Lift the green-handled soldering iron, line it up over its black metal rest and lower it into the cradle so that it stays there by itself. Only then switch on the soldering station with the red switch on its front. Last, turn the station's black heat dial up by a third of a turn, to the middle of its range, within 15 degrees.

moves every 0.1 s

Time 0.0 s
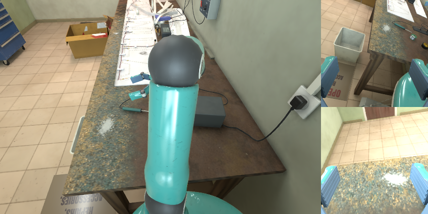C546 R472593361405528487490511599096e505539311 L407585209493528596594470516096e477541152

R500499500500500500460 L500499500
R500501501504499499460
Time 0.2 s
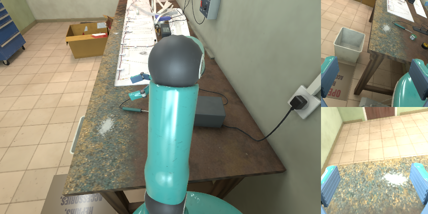C546 R472593361405528487490511599092e505539311 L407585209493528596594470516096e477541152

R501505504511497498460
R501509506519495497460
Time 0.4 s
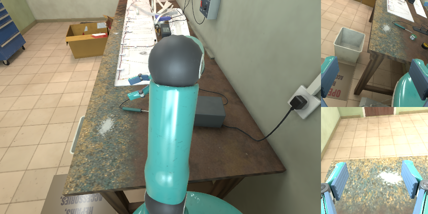C546 R472595362406531488487500599068e506539312 L407585209493528596594470516096e477541152

R501512508524494496460
R501513509527493496472
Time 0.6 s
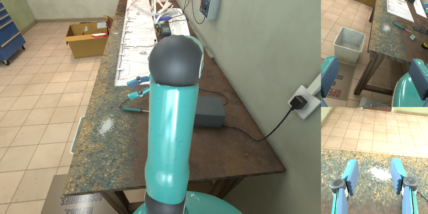C546 R472598364407536489482482597039e506539312 L407585209493528596594470516096e477541152

R501514509528491495500
R501514509527490494500
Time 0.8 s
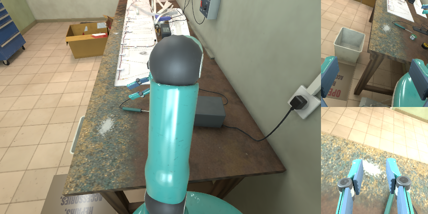C546 R473601366409541491474463589033e506539313 L407585209493528596594470516096e477541152

R501514509527490494500
R501514509527490495500
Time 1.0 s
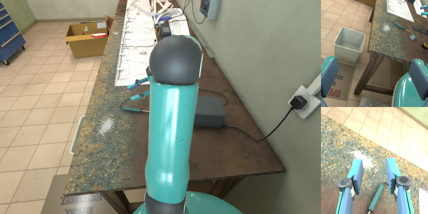C546 R473604368412546493466447578033e506540313 L407585209493528596594470516096e477541152

R502514509526489494500
R502514509526488494500
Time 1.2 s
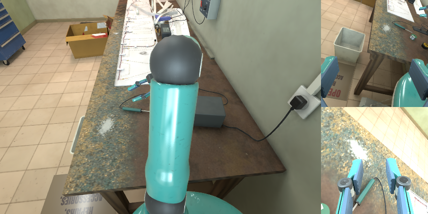C546 R473608370414551495458435563033e506540314 L407585209493528596594470516096e477541152

R501514509526487494500
R501514509525487493500
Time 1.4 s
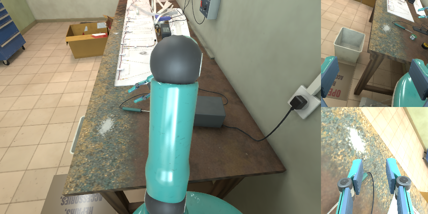C546 R473610371416555496451428550033e506540314 L407585209493529596594470516096e477541152

R502513509525486492500
R502513509524485492500
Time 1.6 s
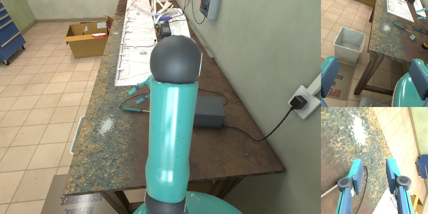C546 R474614374421561499441424525033e506540315 L407585209493528596594470516096e477541152

R501513509524485492500
R501514509524485492500
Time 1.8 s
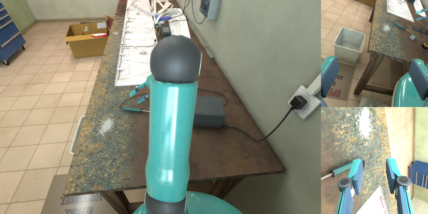C546 R474617375424565501435424505033e506541315 L407585209493529596594470516096e477541152

R501514509523484492500
R502513509522483492500
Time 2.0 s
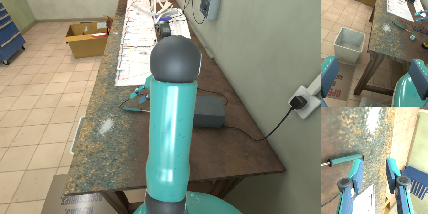C546 R474621378428569504431429484033e506541316 L407585209493528596594470516096e477541152

R502513509522482491500
R502514509521482491500
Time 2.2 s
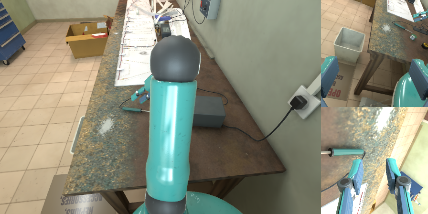C546 R474624379432573506430438463033e506541317 L407585209493529596594470516096e477541152

R501514509521482491500
R501513509521481490500
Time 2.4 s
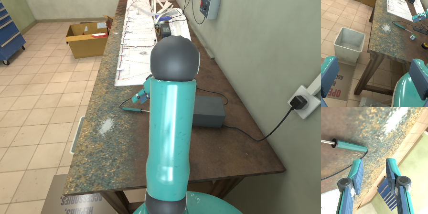C546 R474627381436576508433450445033e506542318 L407585209493529596594470516096e477541152

R502513509520481490500
R502513509519481490500
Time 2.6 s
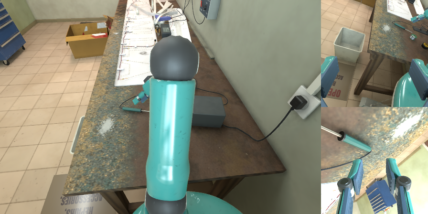C546 R475629383440579510437460433033e505542318 L407585209493528596594470516096e477541152

R501514509518480489500
R501514509518479489500
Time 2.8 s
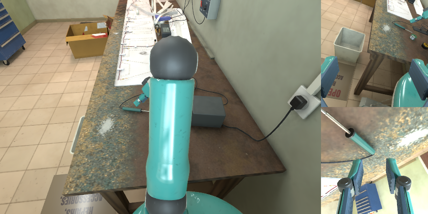C546 R475633385445583513448479417033e505543319 L407585209493529596594470516096e477541152

R502513509517479489500
R502512508516480489500
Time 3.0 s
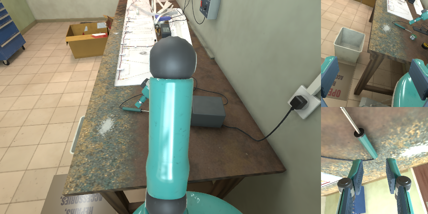C546 R475636387450585515461494408033e505543321 L407585209493528596594470516096e477541152

R502512508515481489500
R501510507512484491500
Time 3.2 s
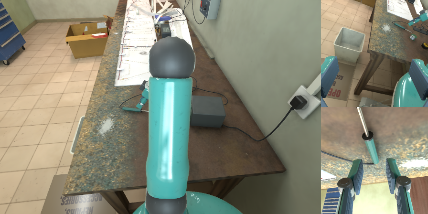C546 R476639389454587518474506404033e504544322 L407585209493528596594470516096e477541152

R501507506509488493500
R501504503506493495500
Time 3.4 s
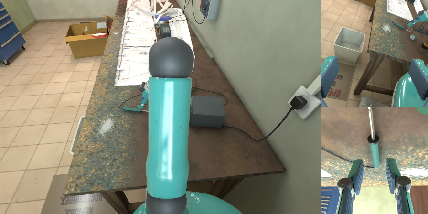C546 R476641390457588519483513402033e504544323 L407585209493529596594470516096e477541152

R500501500502497498500
R500499500
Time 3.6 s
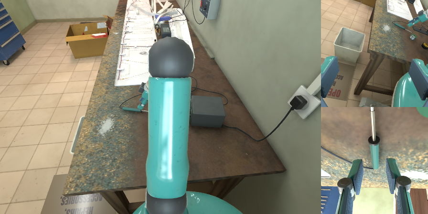C546 R476641390458588520484514402033e504544323 L407585209493528596594470516096e477541152

hold
hold
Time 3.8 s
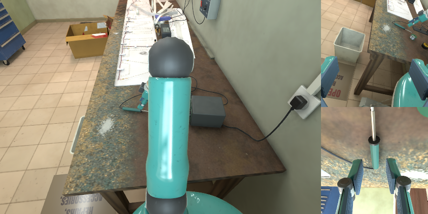C546 R476641390458588519484514402033e504545323 L407585209493529596594470516096e477541152

hold
hold
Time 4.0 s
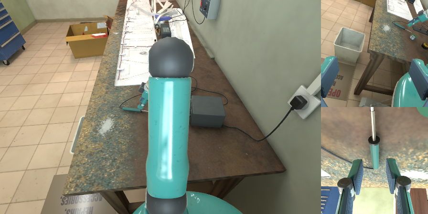C546 R476641390458588519484514402033e504545323 L407585209493528596594470516096e477541152

R501498500
hold
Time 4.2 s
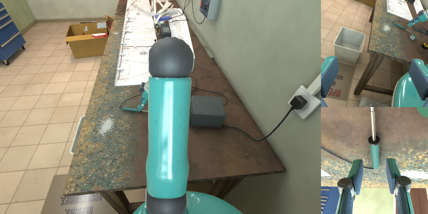C546 R476641390458588519484514402033e504544323 L407585209493529596594470516096e477541152

hold
R499499500
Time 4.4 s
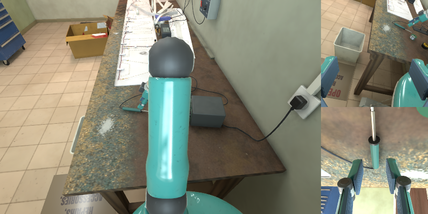C546 R476641390458588519484514402033e504544323 L407585209493528596594470516096e477541152

R492504502
R484510504
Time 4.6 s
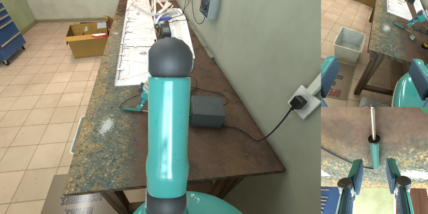C546 R473642391458588519484514402033e503545324 L407585209493528596594470516096e477541152

R476516506
R473519507
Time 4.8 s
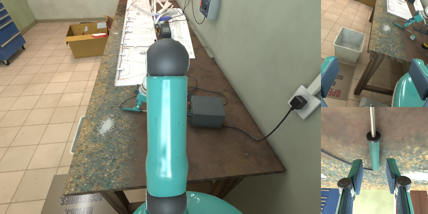C546 R468646392458589519484514402033e502547326 L407585209493528596594470516096e477541152

R478520506
R485518505
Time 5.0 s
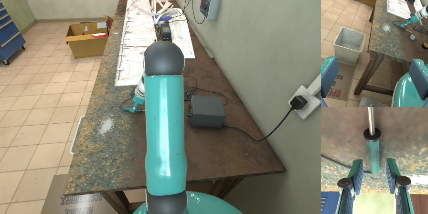C546 R464651393458589519484514402033e501549330 L407585209493529596594470516096e478541152

R490514504
R493511503
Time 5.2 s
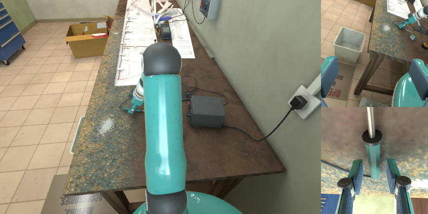C546 R461654394458588519484514402033e499552333 L407585209493529596594470516096e477541152

R496506502
hold
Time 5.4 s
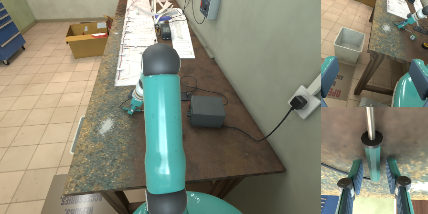C546 R461655395458588519484514402033e499553334 L407585209493529596594470516096e477541152

hold
hold
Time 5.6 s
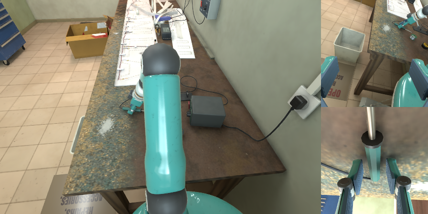C546 R461655395458588519484514402033e499553334 L407585209493528596594470516096e477541152

R501499499500500500466
hold
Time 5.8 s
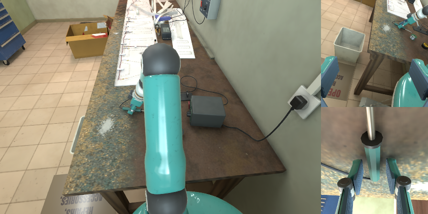C546 R461655394458588519484514402033e499553334 L407585209493529596594470516096e477541152

R500498500
hold
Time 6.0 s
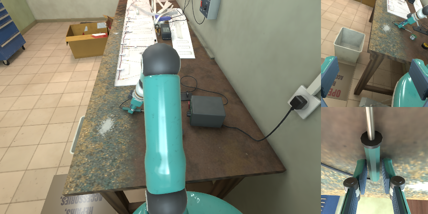C546 R461655394458588519484514402021e499553334 L407585209493528596594470516096e477541152

hold
hold
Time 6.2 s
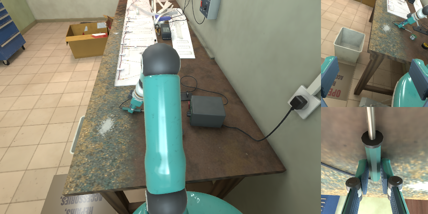C546 R461655394458588519484514402017e499552334 L407585209493529596594470516096e477541152

hold
R501499500
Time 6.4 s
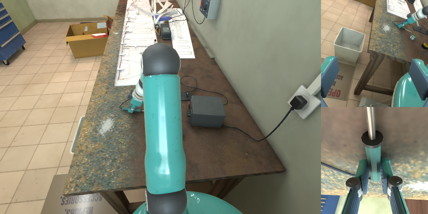C546 R461655394458588519484514402016e499553334 L407585209493528596594470516096e477541152

R502493501500502500500
R504482501500505500500
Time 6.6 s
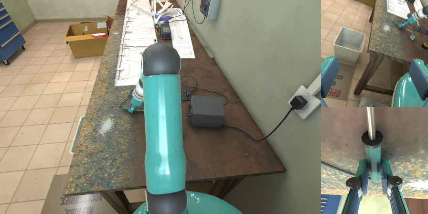C546 R461653395458588520482514403016e499552333 L407585209493529596594470516096e477541151

R507470502499511500500
R511462504498518501500
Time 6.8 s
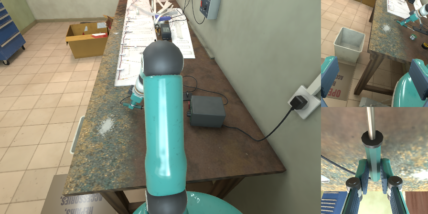C546 R463646395460589524472513405016e500549330 L407585209493528596594470516096e477541152

R516464507497523502500
R519472508497526502500
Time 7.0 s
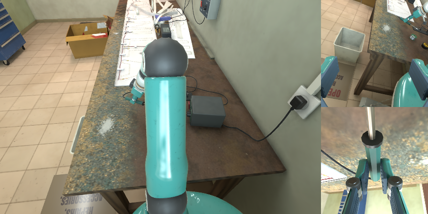C546 R466640397462588527460511409016e501546325 L407585209493528596594470516096e477541152

R521481509497528502500
R521487509497529503500
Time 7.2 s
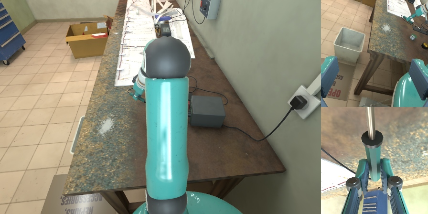C546 R470636398467589533442508419016e502544322 L407585209493528596594470516096e477541152

R522491509497529503500
R522494510498530503500
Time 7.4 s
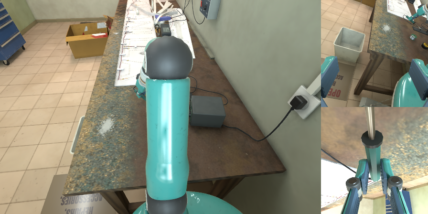C546 R476634401474589538422504437016e503543320 L407585209493528596594470516096e477541152

R522497510498530504500
R522498509498529504500
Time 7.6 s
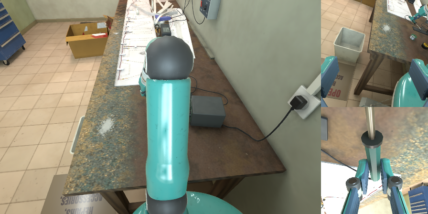C546 R481634403480589542410501456016e503543319 L407585209493528596594470516096e477541152

R523499509499529504500
R523499509499530504500
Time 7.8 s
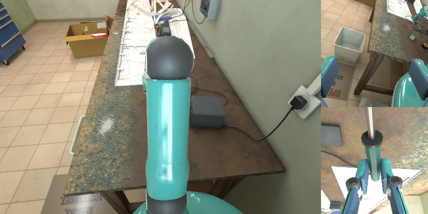C546 R485634405487588545403498476016e503543320 L407585209493528596594470516096e477541152

R523499509500530504500
R523498509500530504500
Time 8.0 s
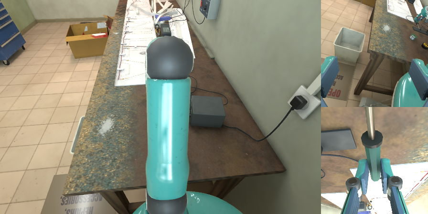C546 R490634407494588547400495497016e503543320 L407585209493528596594470516096e477541152

R523499508501530505500
R523499508501529505500
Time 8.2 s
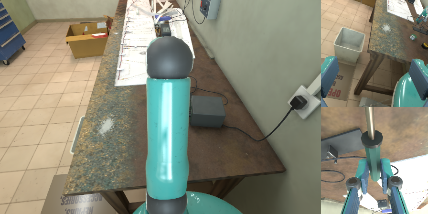C546 R495634409502588548402491519016e503543321 L407585209493528596594470516096e477541152

R522499509502529505500
R522499509502530504500
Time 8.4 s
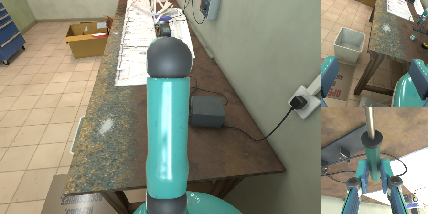C546 R499634410507587548407488534016e503544322 L407585209493528596594470516096e477541152

R523499508502530504500
R523498508502530504500
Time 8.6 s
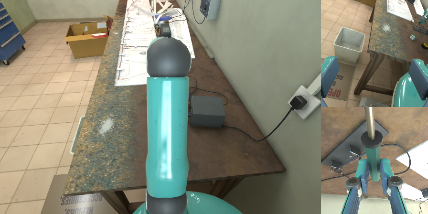C546 R505634412517587546420485558016e503545324 L407585209493528596594470516096e477541152

R523499508503529503500
R523500508504529503500
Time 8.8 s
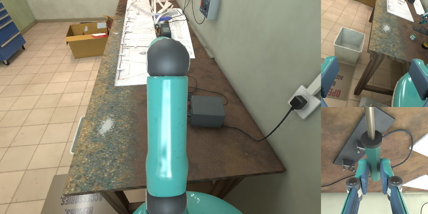C546 R509634414524587544434481573016e502547327 L407585209493528596594470516096e477541152

R523502509504529503500
R524504509504530502500
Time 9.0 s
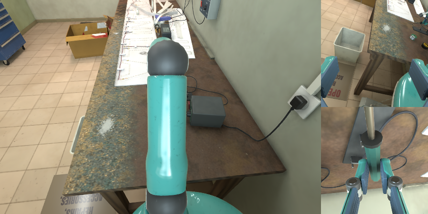C546 R515635416532586540452478585016e502549330 L407585209493528596594470516096e477541152

R523506508504528502500
R522509508504526501500
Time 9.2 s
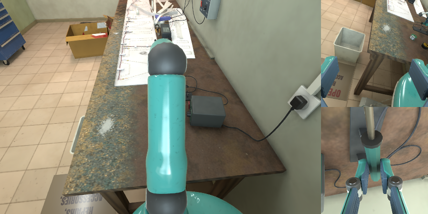C546 R519636418538585535471475592016e502552333 L407585209493529596594470516096e477541152

R519510507503521501500
R515511505502514501500
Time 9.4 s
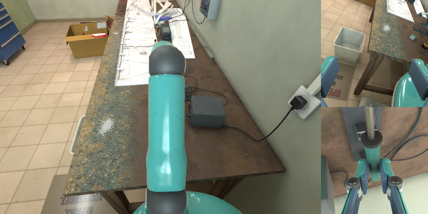C546 R523639419542585531485473595016e503555337 L407585209493529596594470516096e477541152

R509508503502508500500
hold
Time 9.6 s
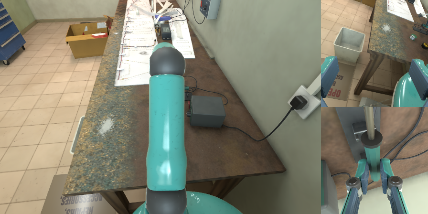C546 R525641420544585530489472595016e503557339 L407585209493529596594470516096e477541152

hold
hold
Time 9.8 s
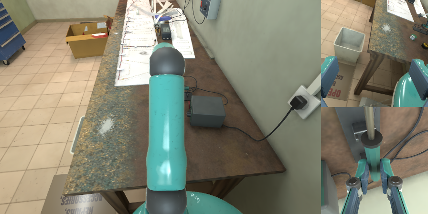C546 R525641420544585530489472595016e503557339 L407585209493528596594470516096e477541152

hold
R505504500499500501500
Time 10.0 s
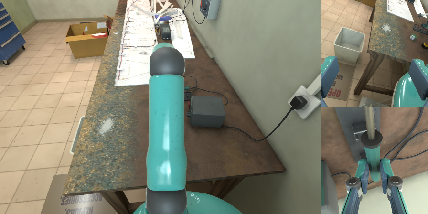C546 R525641420544585530489472595016e503557339 L407585209493529596594470516096e477541152

R510509501499501501500
R509512501
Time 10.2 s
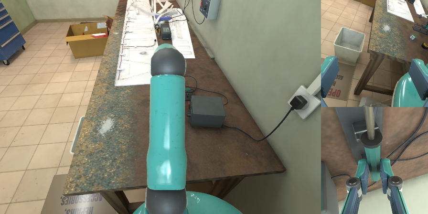C546 R527644420544585529490473596016e503558340 L407585209493528596594470516096e477541152

R504510501
R501509499
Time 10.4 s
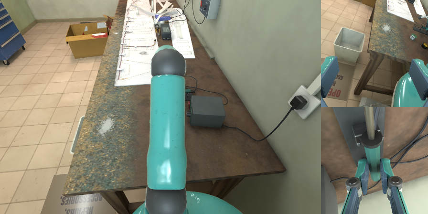C546 R528646420544585529490472596016e504559341 L407585209493529596594470516096e477541152

R500507499
R500504500
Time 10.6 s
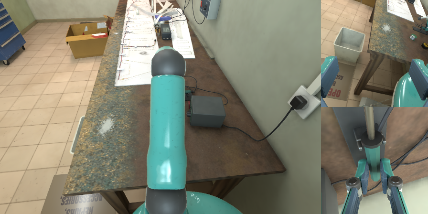C546 R528647420544585529490472596016e504560342 L407585209493528596594470516096e477541152

hold
R501502500
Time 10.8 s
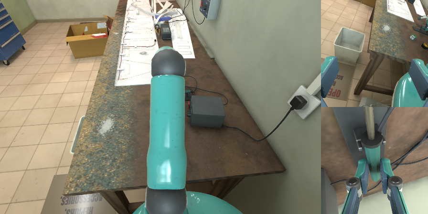C546 R528647420544585530490472595016e504560342 L407585209493528596594470516096e477541152

hold
R501502500499500500540
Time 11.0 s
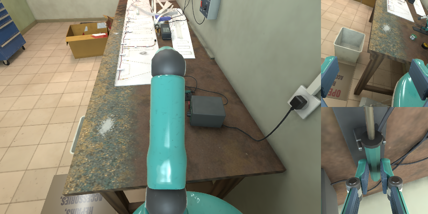C546 R528647420544585530490472595016e504560342 L407585209493528596594470516096e477541152

R501502500499500500540
R501502500499500500540
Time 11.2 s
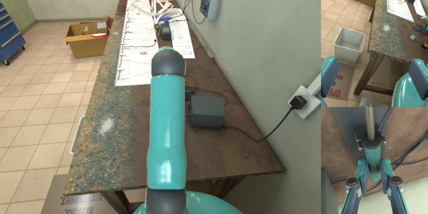C546 R528648420544585529490473596020e504560342 L407585209493528596594470516096e477541152

R501502500499500501540
R500498500500500500540
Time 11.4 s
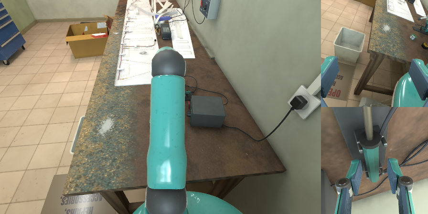C546 R528648420543585529490473596044e504560342 L407585209493529596594470516096e477541151

R500498500500500500540
R500499500500500500529
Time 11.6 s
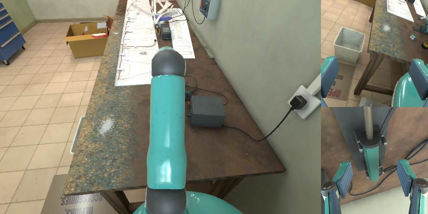C546 R528648420544585529490473596071e504560342 L407585209493528596594470516096e477541152

hold
hold
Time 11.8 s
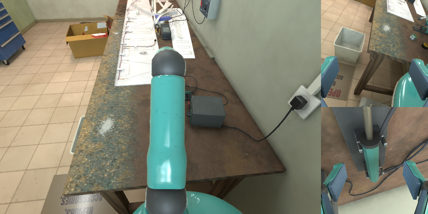C546 R528648420544585529490473596080e504560342 L407585209493529596594470516096e477541152

hold
R500496499
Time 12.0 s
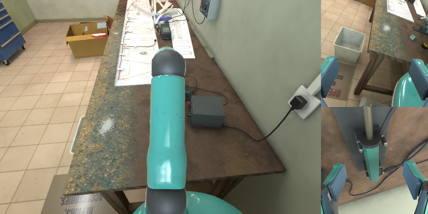C546 R528648420544585529490473596079e504560342 L407585209493528596594470516096e477541152

R500486497
R501475494498499499500
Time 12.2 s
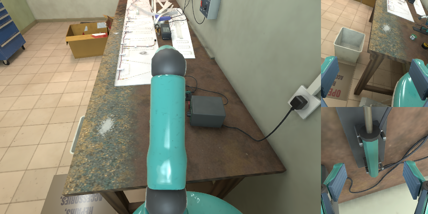C546 R528644419544585529490473596079e504559341 L407585209493529596594470516096e477541151

R501467490495495497500
R500466487491491494500
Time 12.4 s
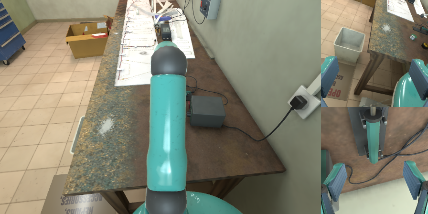C546 R528637417545585527484478596079e504556338 L407585209493528596594470516096e477541152

R499475486487486491500
R498484486483483489500
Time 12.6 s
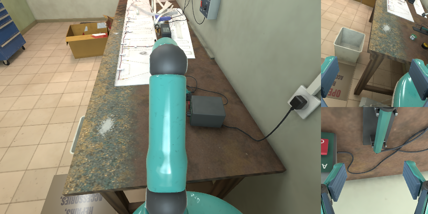C546 R528633415547585524476486596079e503554336 L407585209493528596594470516096e477541152

R498491485481482489500
R498494486481481489500
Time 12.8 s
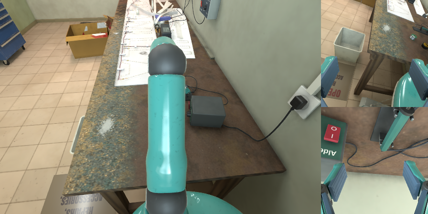C546 R527631411552583518459506591079e502553335 L407585209493529596594470516096e477541152

R499497486480481490500
R501499486479482490500
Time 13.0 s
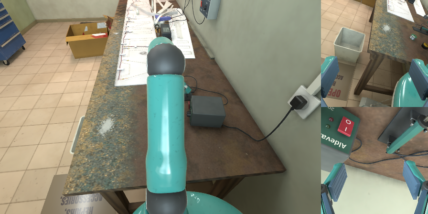C546 R527631408555582515450518585079e502553335 L407585209493528596594470516096e477541152

R502501486479483491500
R502502486479483492500
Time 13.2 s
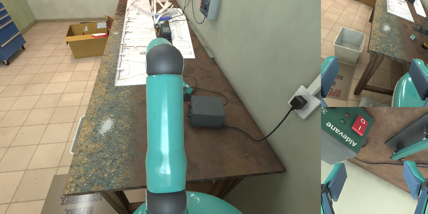C546 R528631405560579509440538570079e501553335 L407585209493529596594470516096e477541152

R503503487478483492500
R504505487477483493500
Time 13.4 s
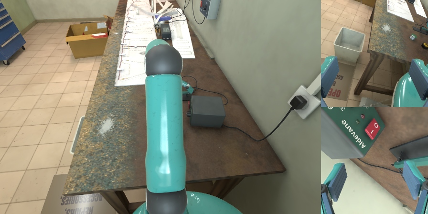C546 R528632402564577504434553554079e500554336 L407585209493528596594470516096e477541152

R506506487477483493500
R508507487478484494500
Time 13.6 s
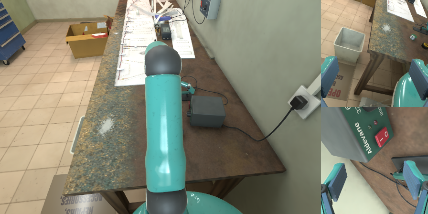C546 R530634399568573499431564535079e500555337 L407585209493529596594470516096e477541152

R511510488479486495500
R514513490481488496500
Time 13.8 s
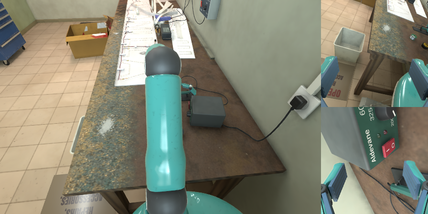C546 R532636397571571495431570518079e500556339 L407585209493528596594470516096e477541152

R515514494486491497500
R513511497492495498500
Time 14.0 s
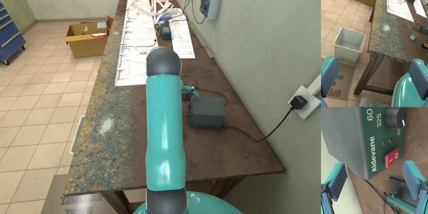C546 R535639395572569493432573508079e500558340 L407585209493529596594470516096e477541152

R508506498
hold
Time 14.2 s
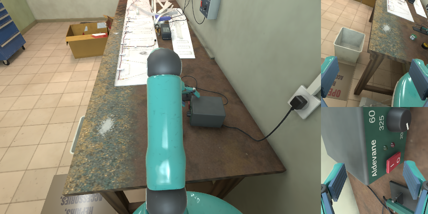C546 R537640395573568493432573506080e501559341 L407585209493529596594470516096e477541152

hold
hold
R501499500500500500466
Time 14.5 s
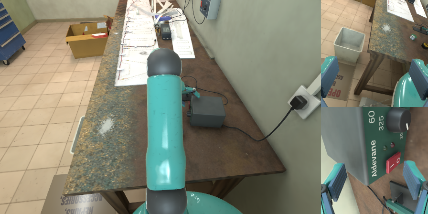C546 R537640395573568493432573506079e501559341 L407585209493528596594470516096e477541152

R501500500
R501500500
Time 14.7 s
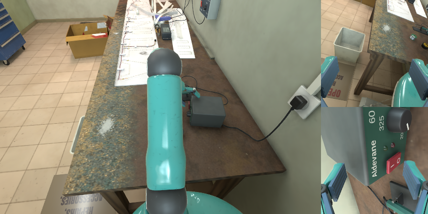C546 R537641395573568493432573506079e501559341 L407585209493528596594470516096e477541152

hold
hold
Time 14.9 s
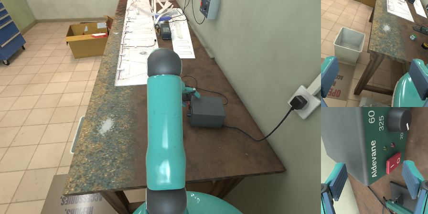C546 R537641395573568493432573506074e501559341 L407585209493529596594470516096e477541152

hold
hold
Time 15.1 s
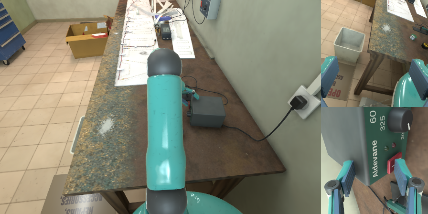C546 R537640395573568493433574506053e501559341 L407585209493528596594470516096e477541152

hold
hold
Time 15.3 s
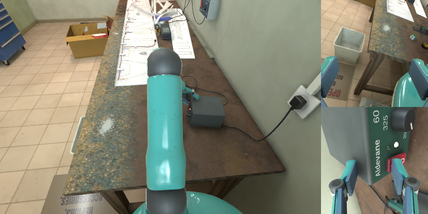C546 R537640395573567493433574506049e501559341 L407585209493528596594470516096e477541152

L500499501
R499504500500500502496
hold
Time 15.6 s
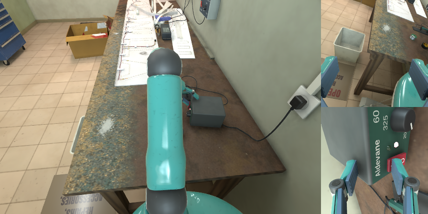C546 R537639395573568493433574506049e501559341 L407585209493528596594470516096e477541152

hold
R493499500495498501510
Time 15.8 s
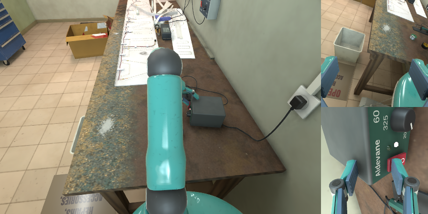C546 R537639395573568493433574506048e501559341 L407585209493528596594470516096e477541152

R487494500489494501504
R484493500483490502500
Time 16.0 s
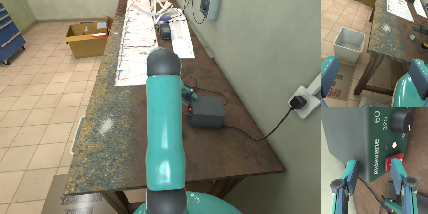C546 R534639395573567491432574498050e500559341 L407585209493529596594470516096e477541152

R485493498479488502500
R487496496476488502500
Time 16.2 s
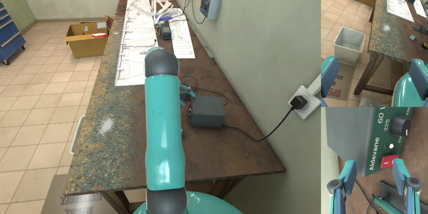C546 R531637395573567487432571481053e499560342 L407585209493528596594470516096e478541152

R490498496475488502500
R491500496475487503500
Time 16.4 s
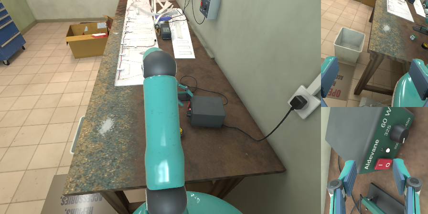C546 R529637394574565483433567467053e498562344 L407585209493528596594470516096e477541152

R491500495476487504500
R492501494476488504500
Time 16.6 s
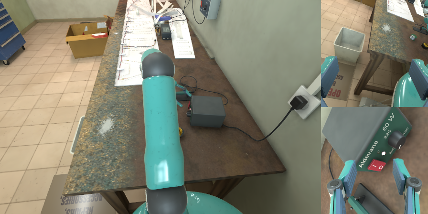C546 R527637393574563477437554445053e497564345 L407585209493529596594470516096e478541152

R493502495475488504500
R495503496475488505500
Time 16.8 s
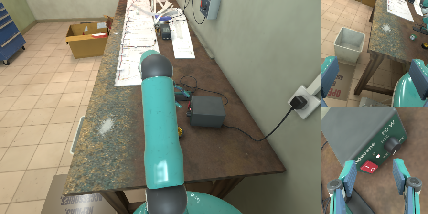C546 R526637392574561474440545434053e496566347 L407585209493528596594470516096e477541152

R496503495476488506500
R496504494476489506500
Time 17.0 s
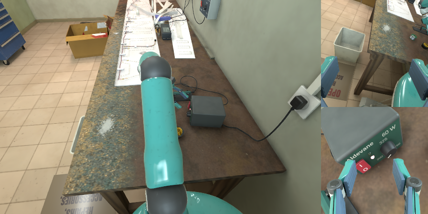C546 R524639390575558468446525419053e495568348 L407585209493529596594470516096e478541152

R497504494475489506500
R498505494475490507500
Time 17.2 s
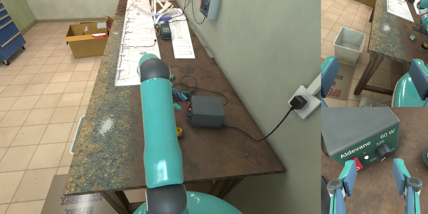C546 R524640389575555464453507412053e494571350 L407585209493528596594470516096e477541152

R498505494475490507500
R499505494475490508500
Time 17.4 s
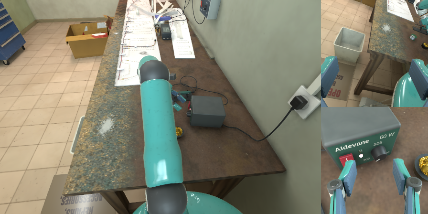C546 R523641388575552459459488409053e494574352 L407585209493529596594470516096e477541152

R499506495476491509500
R500506495476491509500
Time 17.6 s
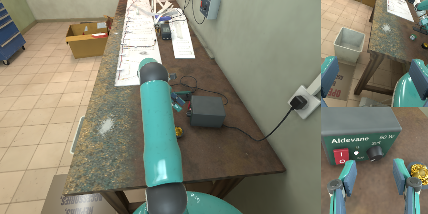C546 R523642387575549455467469411053e493576353 L407585209493528596594470516096e478541152

R500506494475491509500
R500506494475492510500
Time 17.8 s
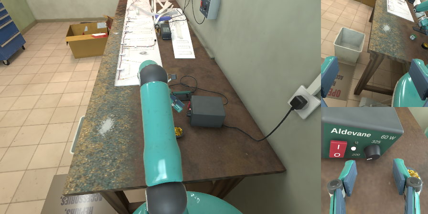C546 R523644386575545452476451416053e493579354 L407585209493529596594470516096e477541152

R499507494476492510500
R499506494476493510500
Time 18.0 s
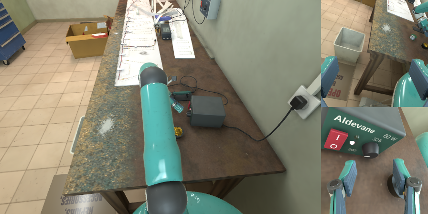C546 R523645385574543448482438423053e493582356 L407585209493528596594470516096e478541152

R500506494476493511500
R502506494477494511500
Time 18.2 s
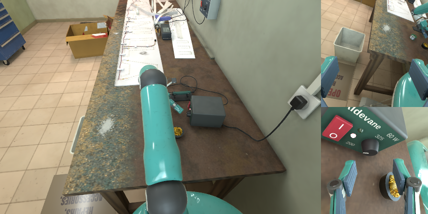C546 R523647383574538444494421439053e493585357 L407585209493529596594470516096e478541152

R505505495480495510500
R509504496487497506500
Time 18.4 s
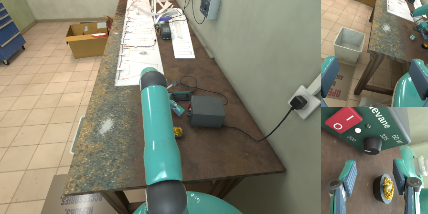C546 R523648382574534442502413451053e493587358 L407585209493529596594470516096e478541152

R513502497493498503500
R514501497
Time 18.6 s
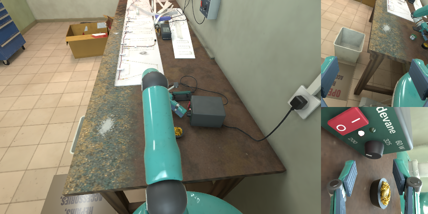C546 R526649381574533441505410457053e494588358 L407585209493529596594470516096e478541152

R513500498
R508500499
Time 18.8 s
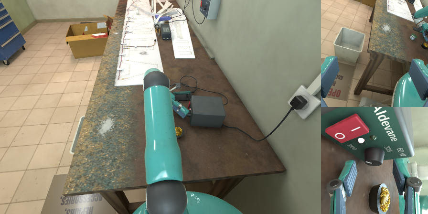C546 R529649381574533441505410457053e495587358 L407585209493528596594470516096e477541152

hold
hold
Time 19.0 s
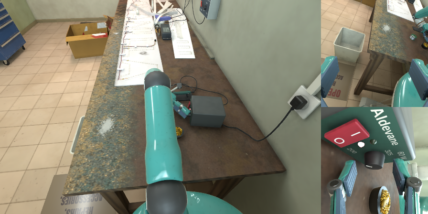C546 R529650381574533441505410457053e496587358 L407585209493529596594470516096e477541152

hold
R501499500500500500460
R501499500500500500460
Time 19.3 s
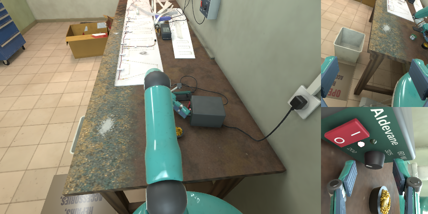C546 R529650381574533441505410457053e496587358 L407585209493528596594470516096e477541152

R500499500500500500460
hold
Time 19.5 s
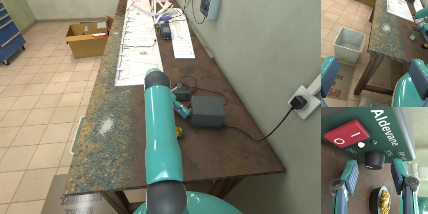C546 R530650381574533441505410457043e496587358 L407585209493528596594470516096e477541152

R500499500500500500460
R500499500500500500469
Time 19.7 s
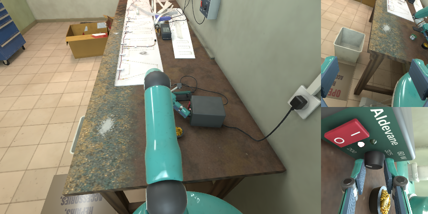C546 R529650381574533441505410457027e496587358 L407585209493528596594470516096e478541152

hold
hold
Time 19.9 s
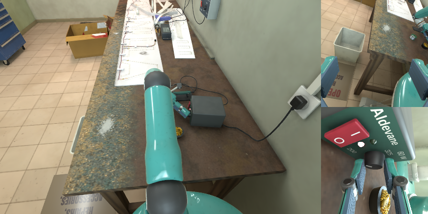C546 R529650381574533441505410457027e496587358 L407585209493528596594470516096e477541152

R501499500503501500500
R501499500510501499500
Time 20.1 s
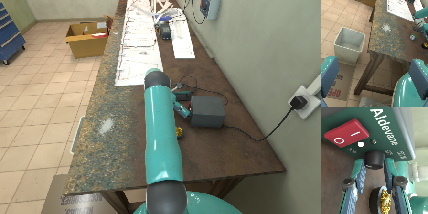C546 R529650381574533441505410457027e496587358 L407585209493528596594470516096e477541152

R501499500515502499500
R501499500518502498500
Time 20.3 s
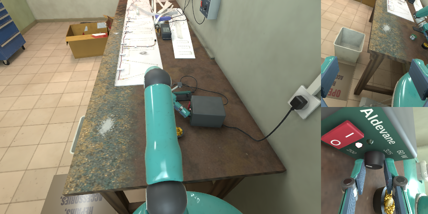C546 R530650381573539444504416446027e496583357 L407585209493528596594470516096e478541152

R501499500519502498500
R501499500519502498500
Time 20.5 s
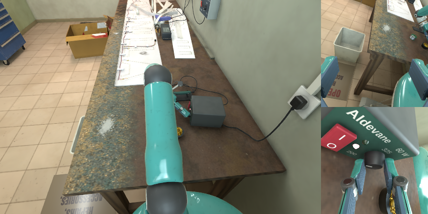C546 R530650381573544448503422437027e497578354 L407585209493528596594470516096e478541152

R501499500519503498500
R501499501519503498500
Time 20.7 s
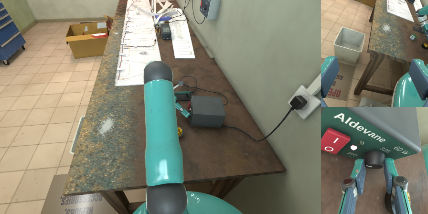C546 R530650381573552456501435424027e497573352 L407585209493528596594470516096e478541152

R501499500519503498500
R501499500519503498500
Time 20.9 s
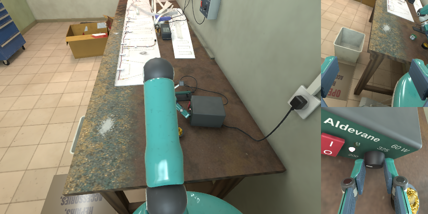C546 R529650381573557462499446416027e497569349 L407585209493528596594470516096e478541152

R501499500519503498500
R501499500519503498500
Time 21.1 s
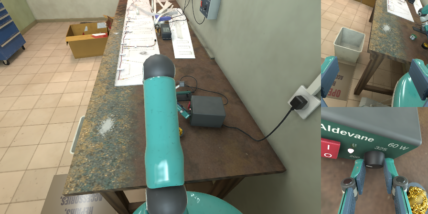C546 R530650381573560468497456410027e498565346 L407585209493528596594470516096e478541152

R501499500519503498500
R501499500519504498500
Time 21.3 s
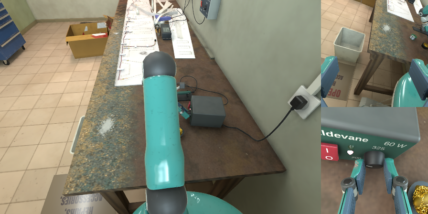C546 R529650381574563476496469405026e498562343 L407585209493528596594470516096e478541152

R501499500518504498500
R501499499518504498500
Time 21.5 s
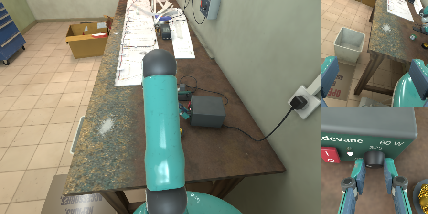C546 R529650381574566486494486401026e498559341 L407585209493528596594470516096e478541152

R501499499519504498500
R501499499519504498500
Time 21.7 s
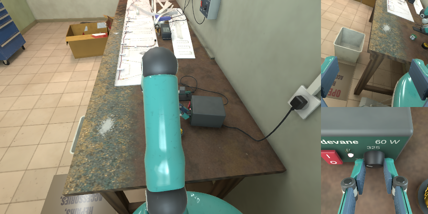C546 R529650381575566495492501400026e498557338 L407585209493529596594470516096e478541152

R501499499519504498500
R501499499519504498500
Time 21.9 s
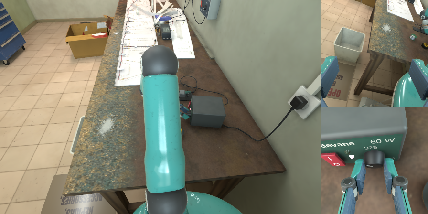C546 R529650381576565503491515402026e498555337 L407585209493529596594470516096e478541152

R501499499519504498500
R501499499519505499500
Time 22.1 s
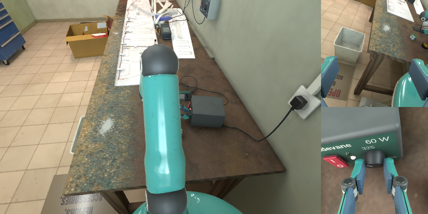C546 R529650381577563512490529405026e498554335 L407585209493529596594470516096e478541152

R501498498519505499500
R501499498519504498500
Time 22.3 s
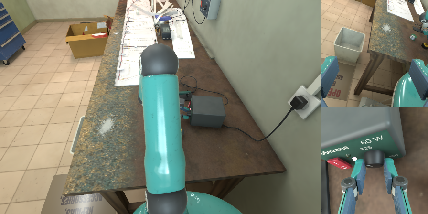C546 R529650381578560519489543410026e498553334 L407585209493529596594470516096e478541152

R501499498519504498500
R501499498519505499500
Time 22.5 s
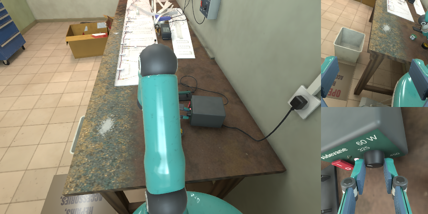C546 R529650381579557525488552416026e497553335 L407585209493529596594470516096e478541151

R501499498519505499500
R501499498519504499500
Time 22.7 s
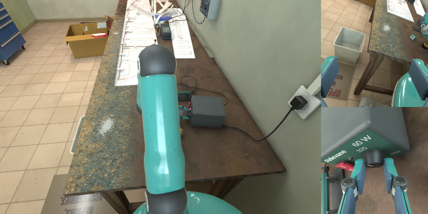C546 R529650381580551532487567427026e496554336 L407585209493529596594470516096e478541152

R501499498517504499500
R501499499514504499500
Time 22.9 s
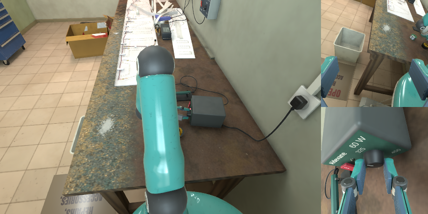C546 R529650381580547537487574434026e495556337 L407585209493529596594470516096e478541151

R501499499510503500500
hold
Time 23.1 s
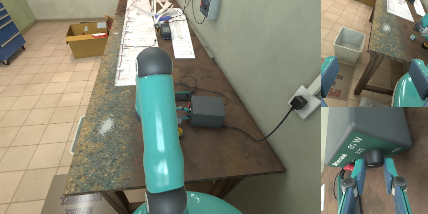C546 R529650381582542540487580441026e495557338 L407585209493529596594470516096e478541152

hold
hold
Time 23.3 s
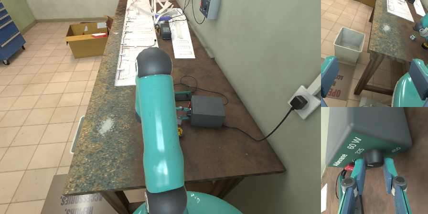C546 R529650381582541541487581443026e495557339 L407585209493529596594470516096e478541152

R501499499500502501520
hold
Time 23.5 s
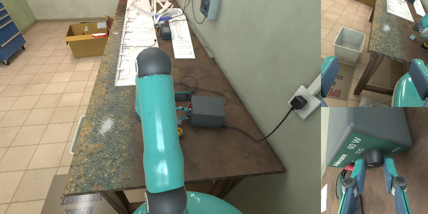C546 R529650381582541540487581443026e495557339 L407585209493529596594470516096e478541152

hold
hold
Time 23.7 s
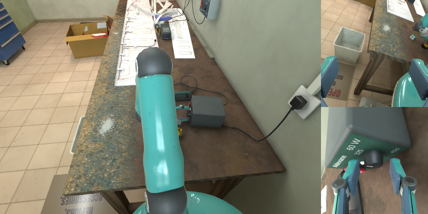C546 R529650381582542540486581444044e495557339 L407585209493528596594470516096e477541152

hold
hold
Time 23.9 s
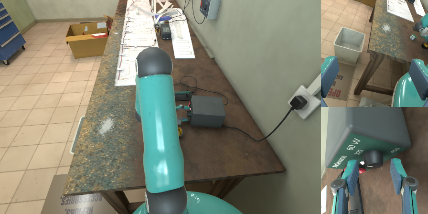C546 R529650381582542539486581444046e495557339 L407585209493529596594470516096e478541152

R496496497
R488492493
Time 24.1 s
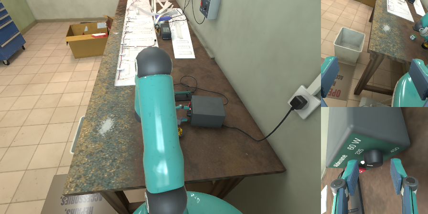C546 R528649380582542539485581444046e494557338 L407585209493529596594470516096e477541152

R481484494497499500500
R479475499491497500500
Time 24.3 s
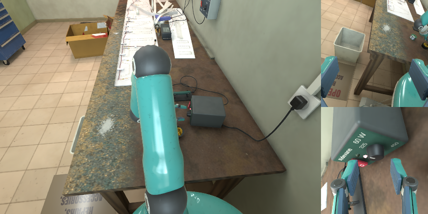C546 R523645379582543539486579441046e494554336 L407585209493529596594470516096e478541152

R482469504486495500500
R485468506484494500500
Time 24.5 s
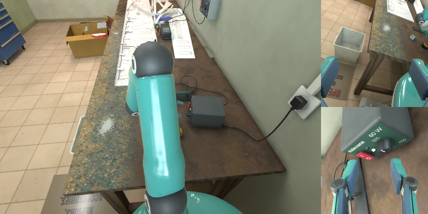C546 R520638380580547537489572432046e495550330 L407585209493528596594470516096e478541152

R489473507486495501500
R492480506490496501500
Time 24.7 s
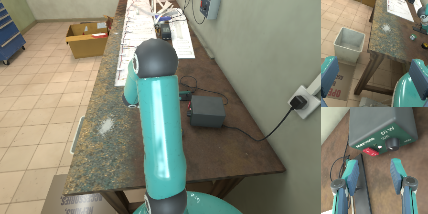C546 R518634381579551535490566426046e496546325 L407585209493528596594470516096e477541152

R495488504494497500500
hold
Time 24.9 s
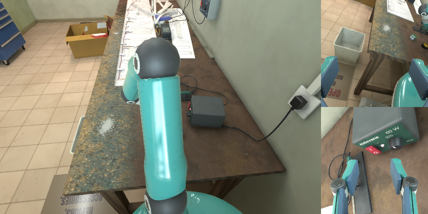C546 R516631382578553535492563422046e497545323 L407585209493528596594470516096e477541152

R500498500
hold
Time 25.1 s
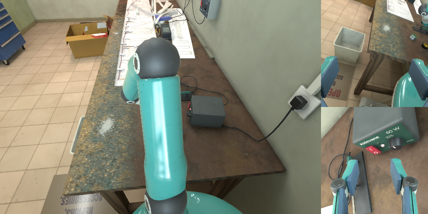C546 R516631382578553535492562422046e497545323 L407585209493528596594470516096e478541152

hold
hold
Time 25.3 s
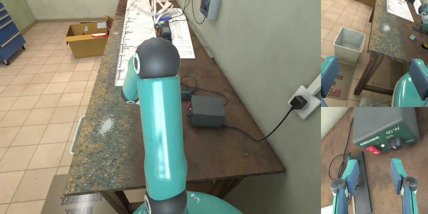C546 R516631382578553535492562422046e497545323 L407585209493528596594470516096e477541152

hold
hold
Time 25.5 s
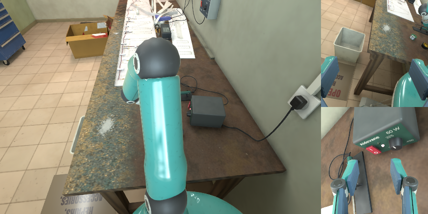C546 R516631382578553535492562422046e497545323 L407585209493529596594470516096e477541152

hold
hold
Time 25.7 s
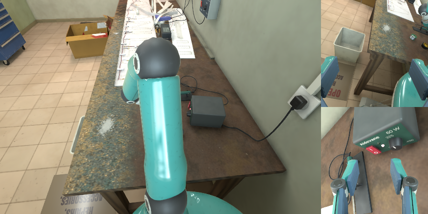C546 R516631382578553535492562422046e497545323 L407585209493528596594470516096e477541152

done
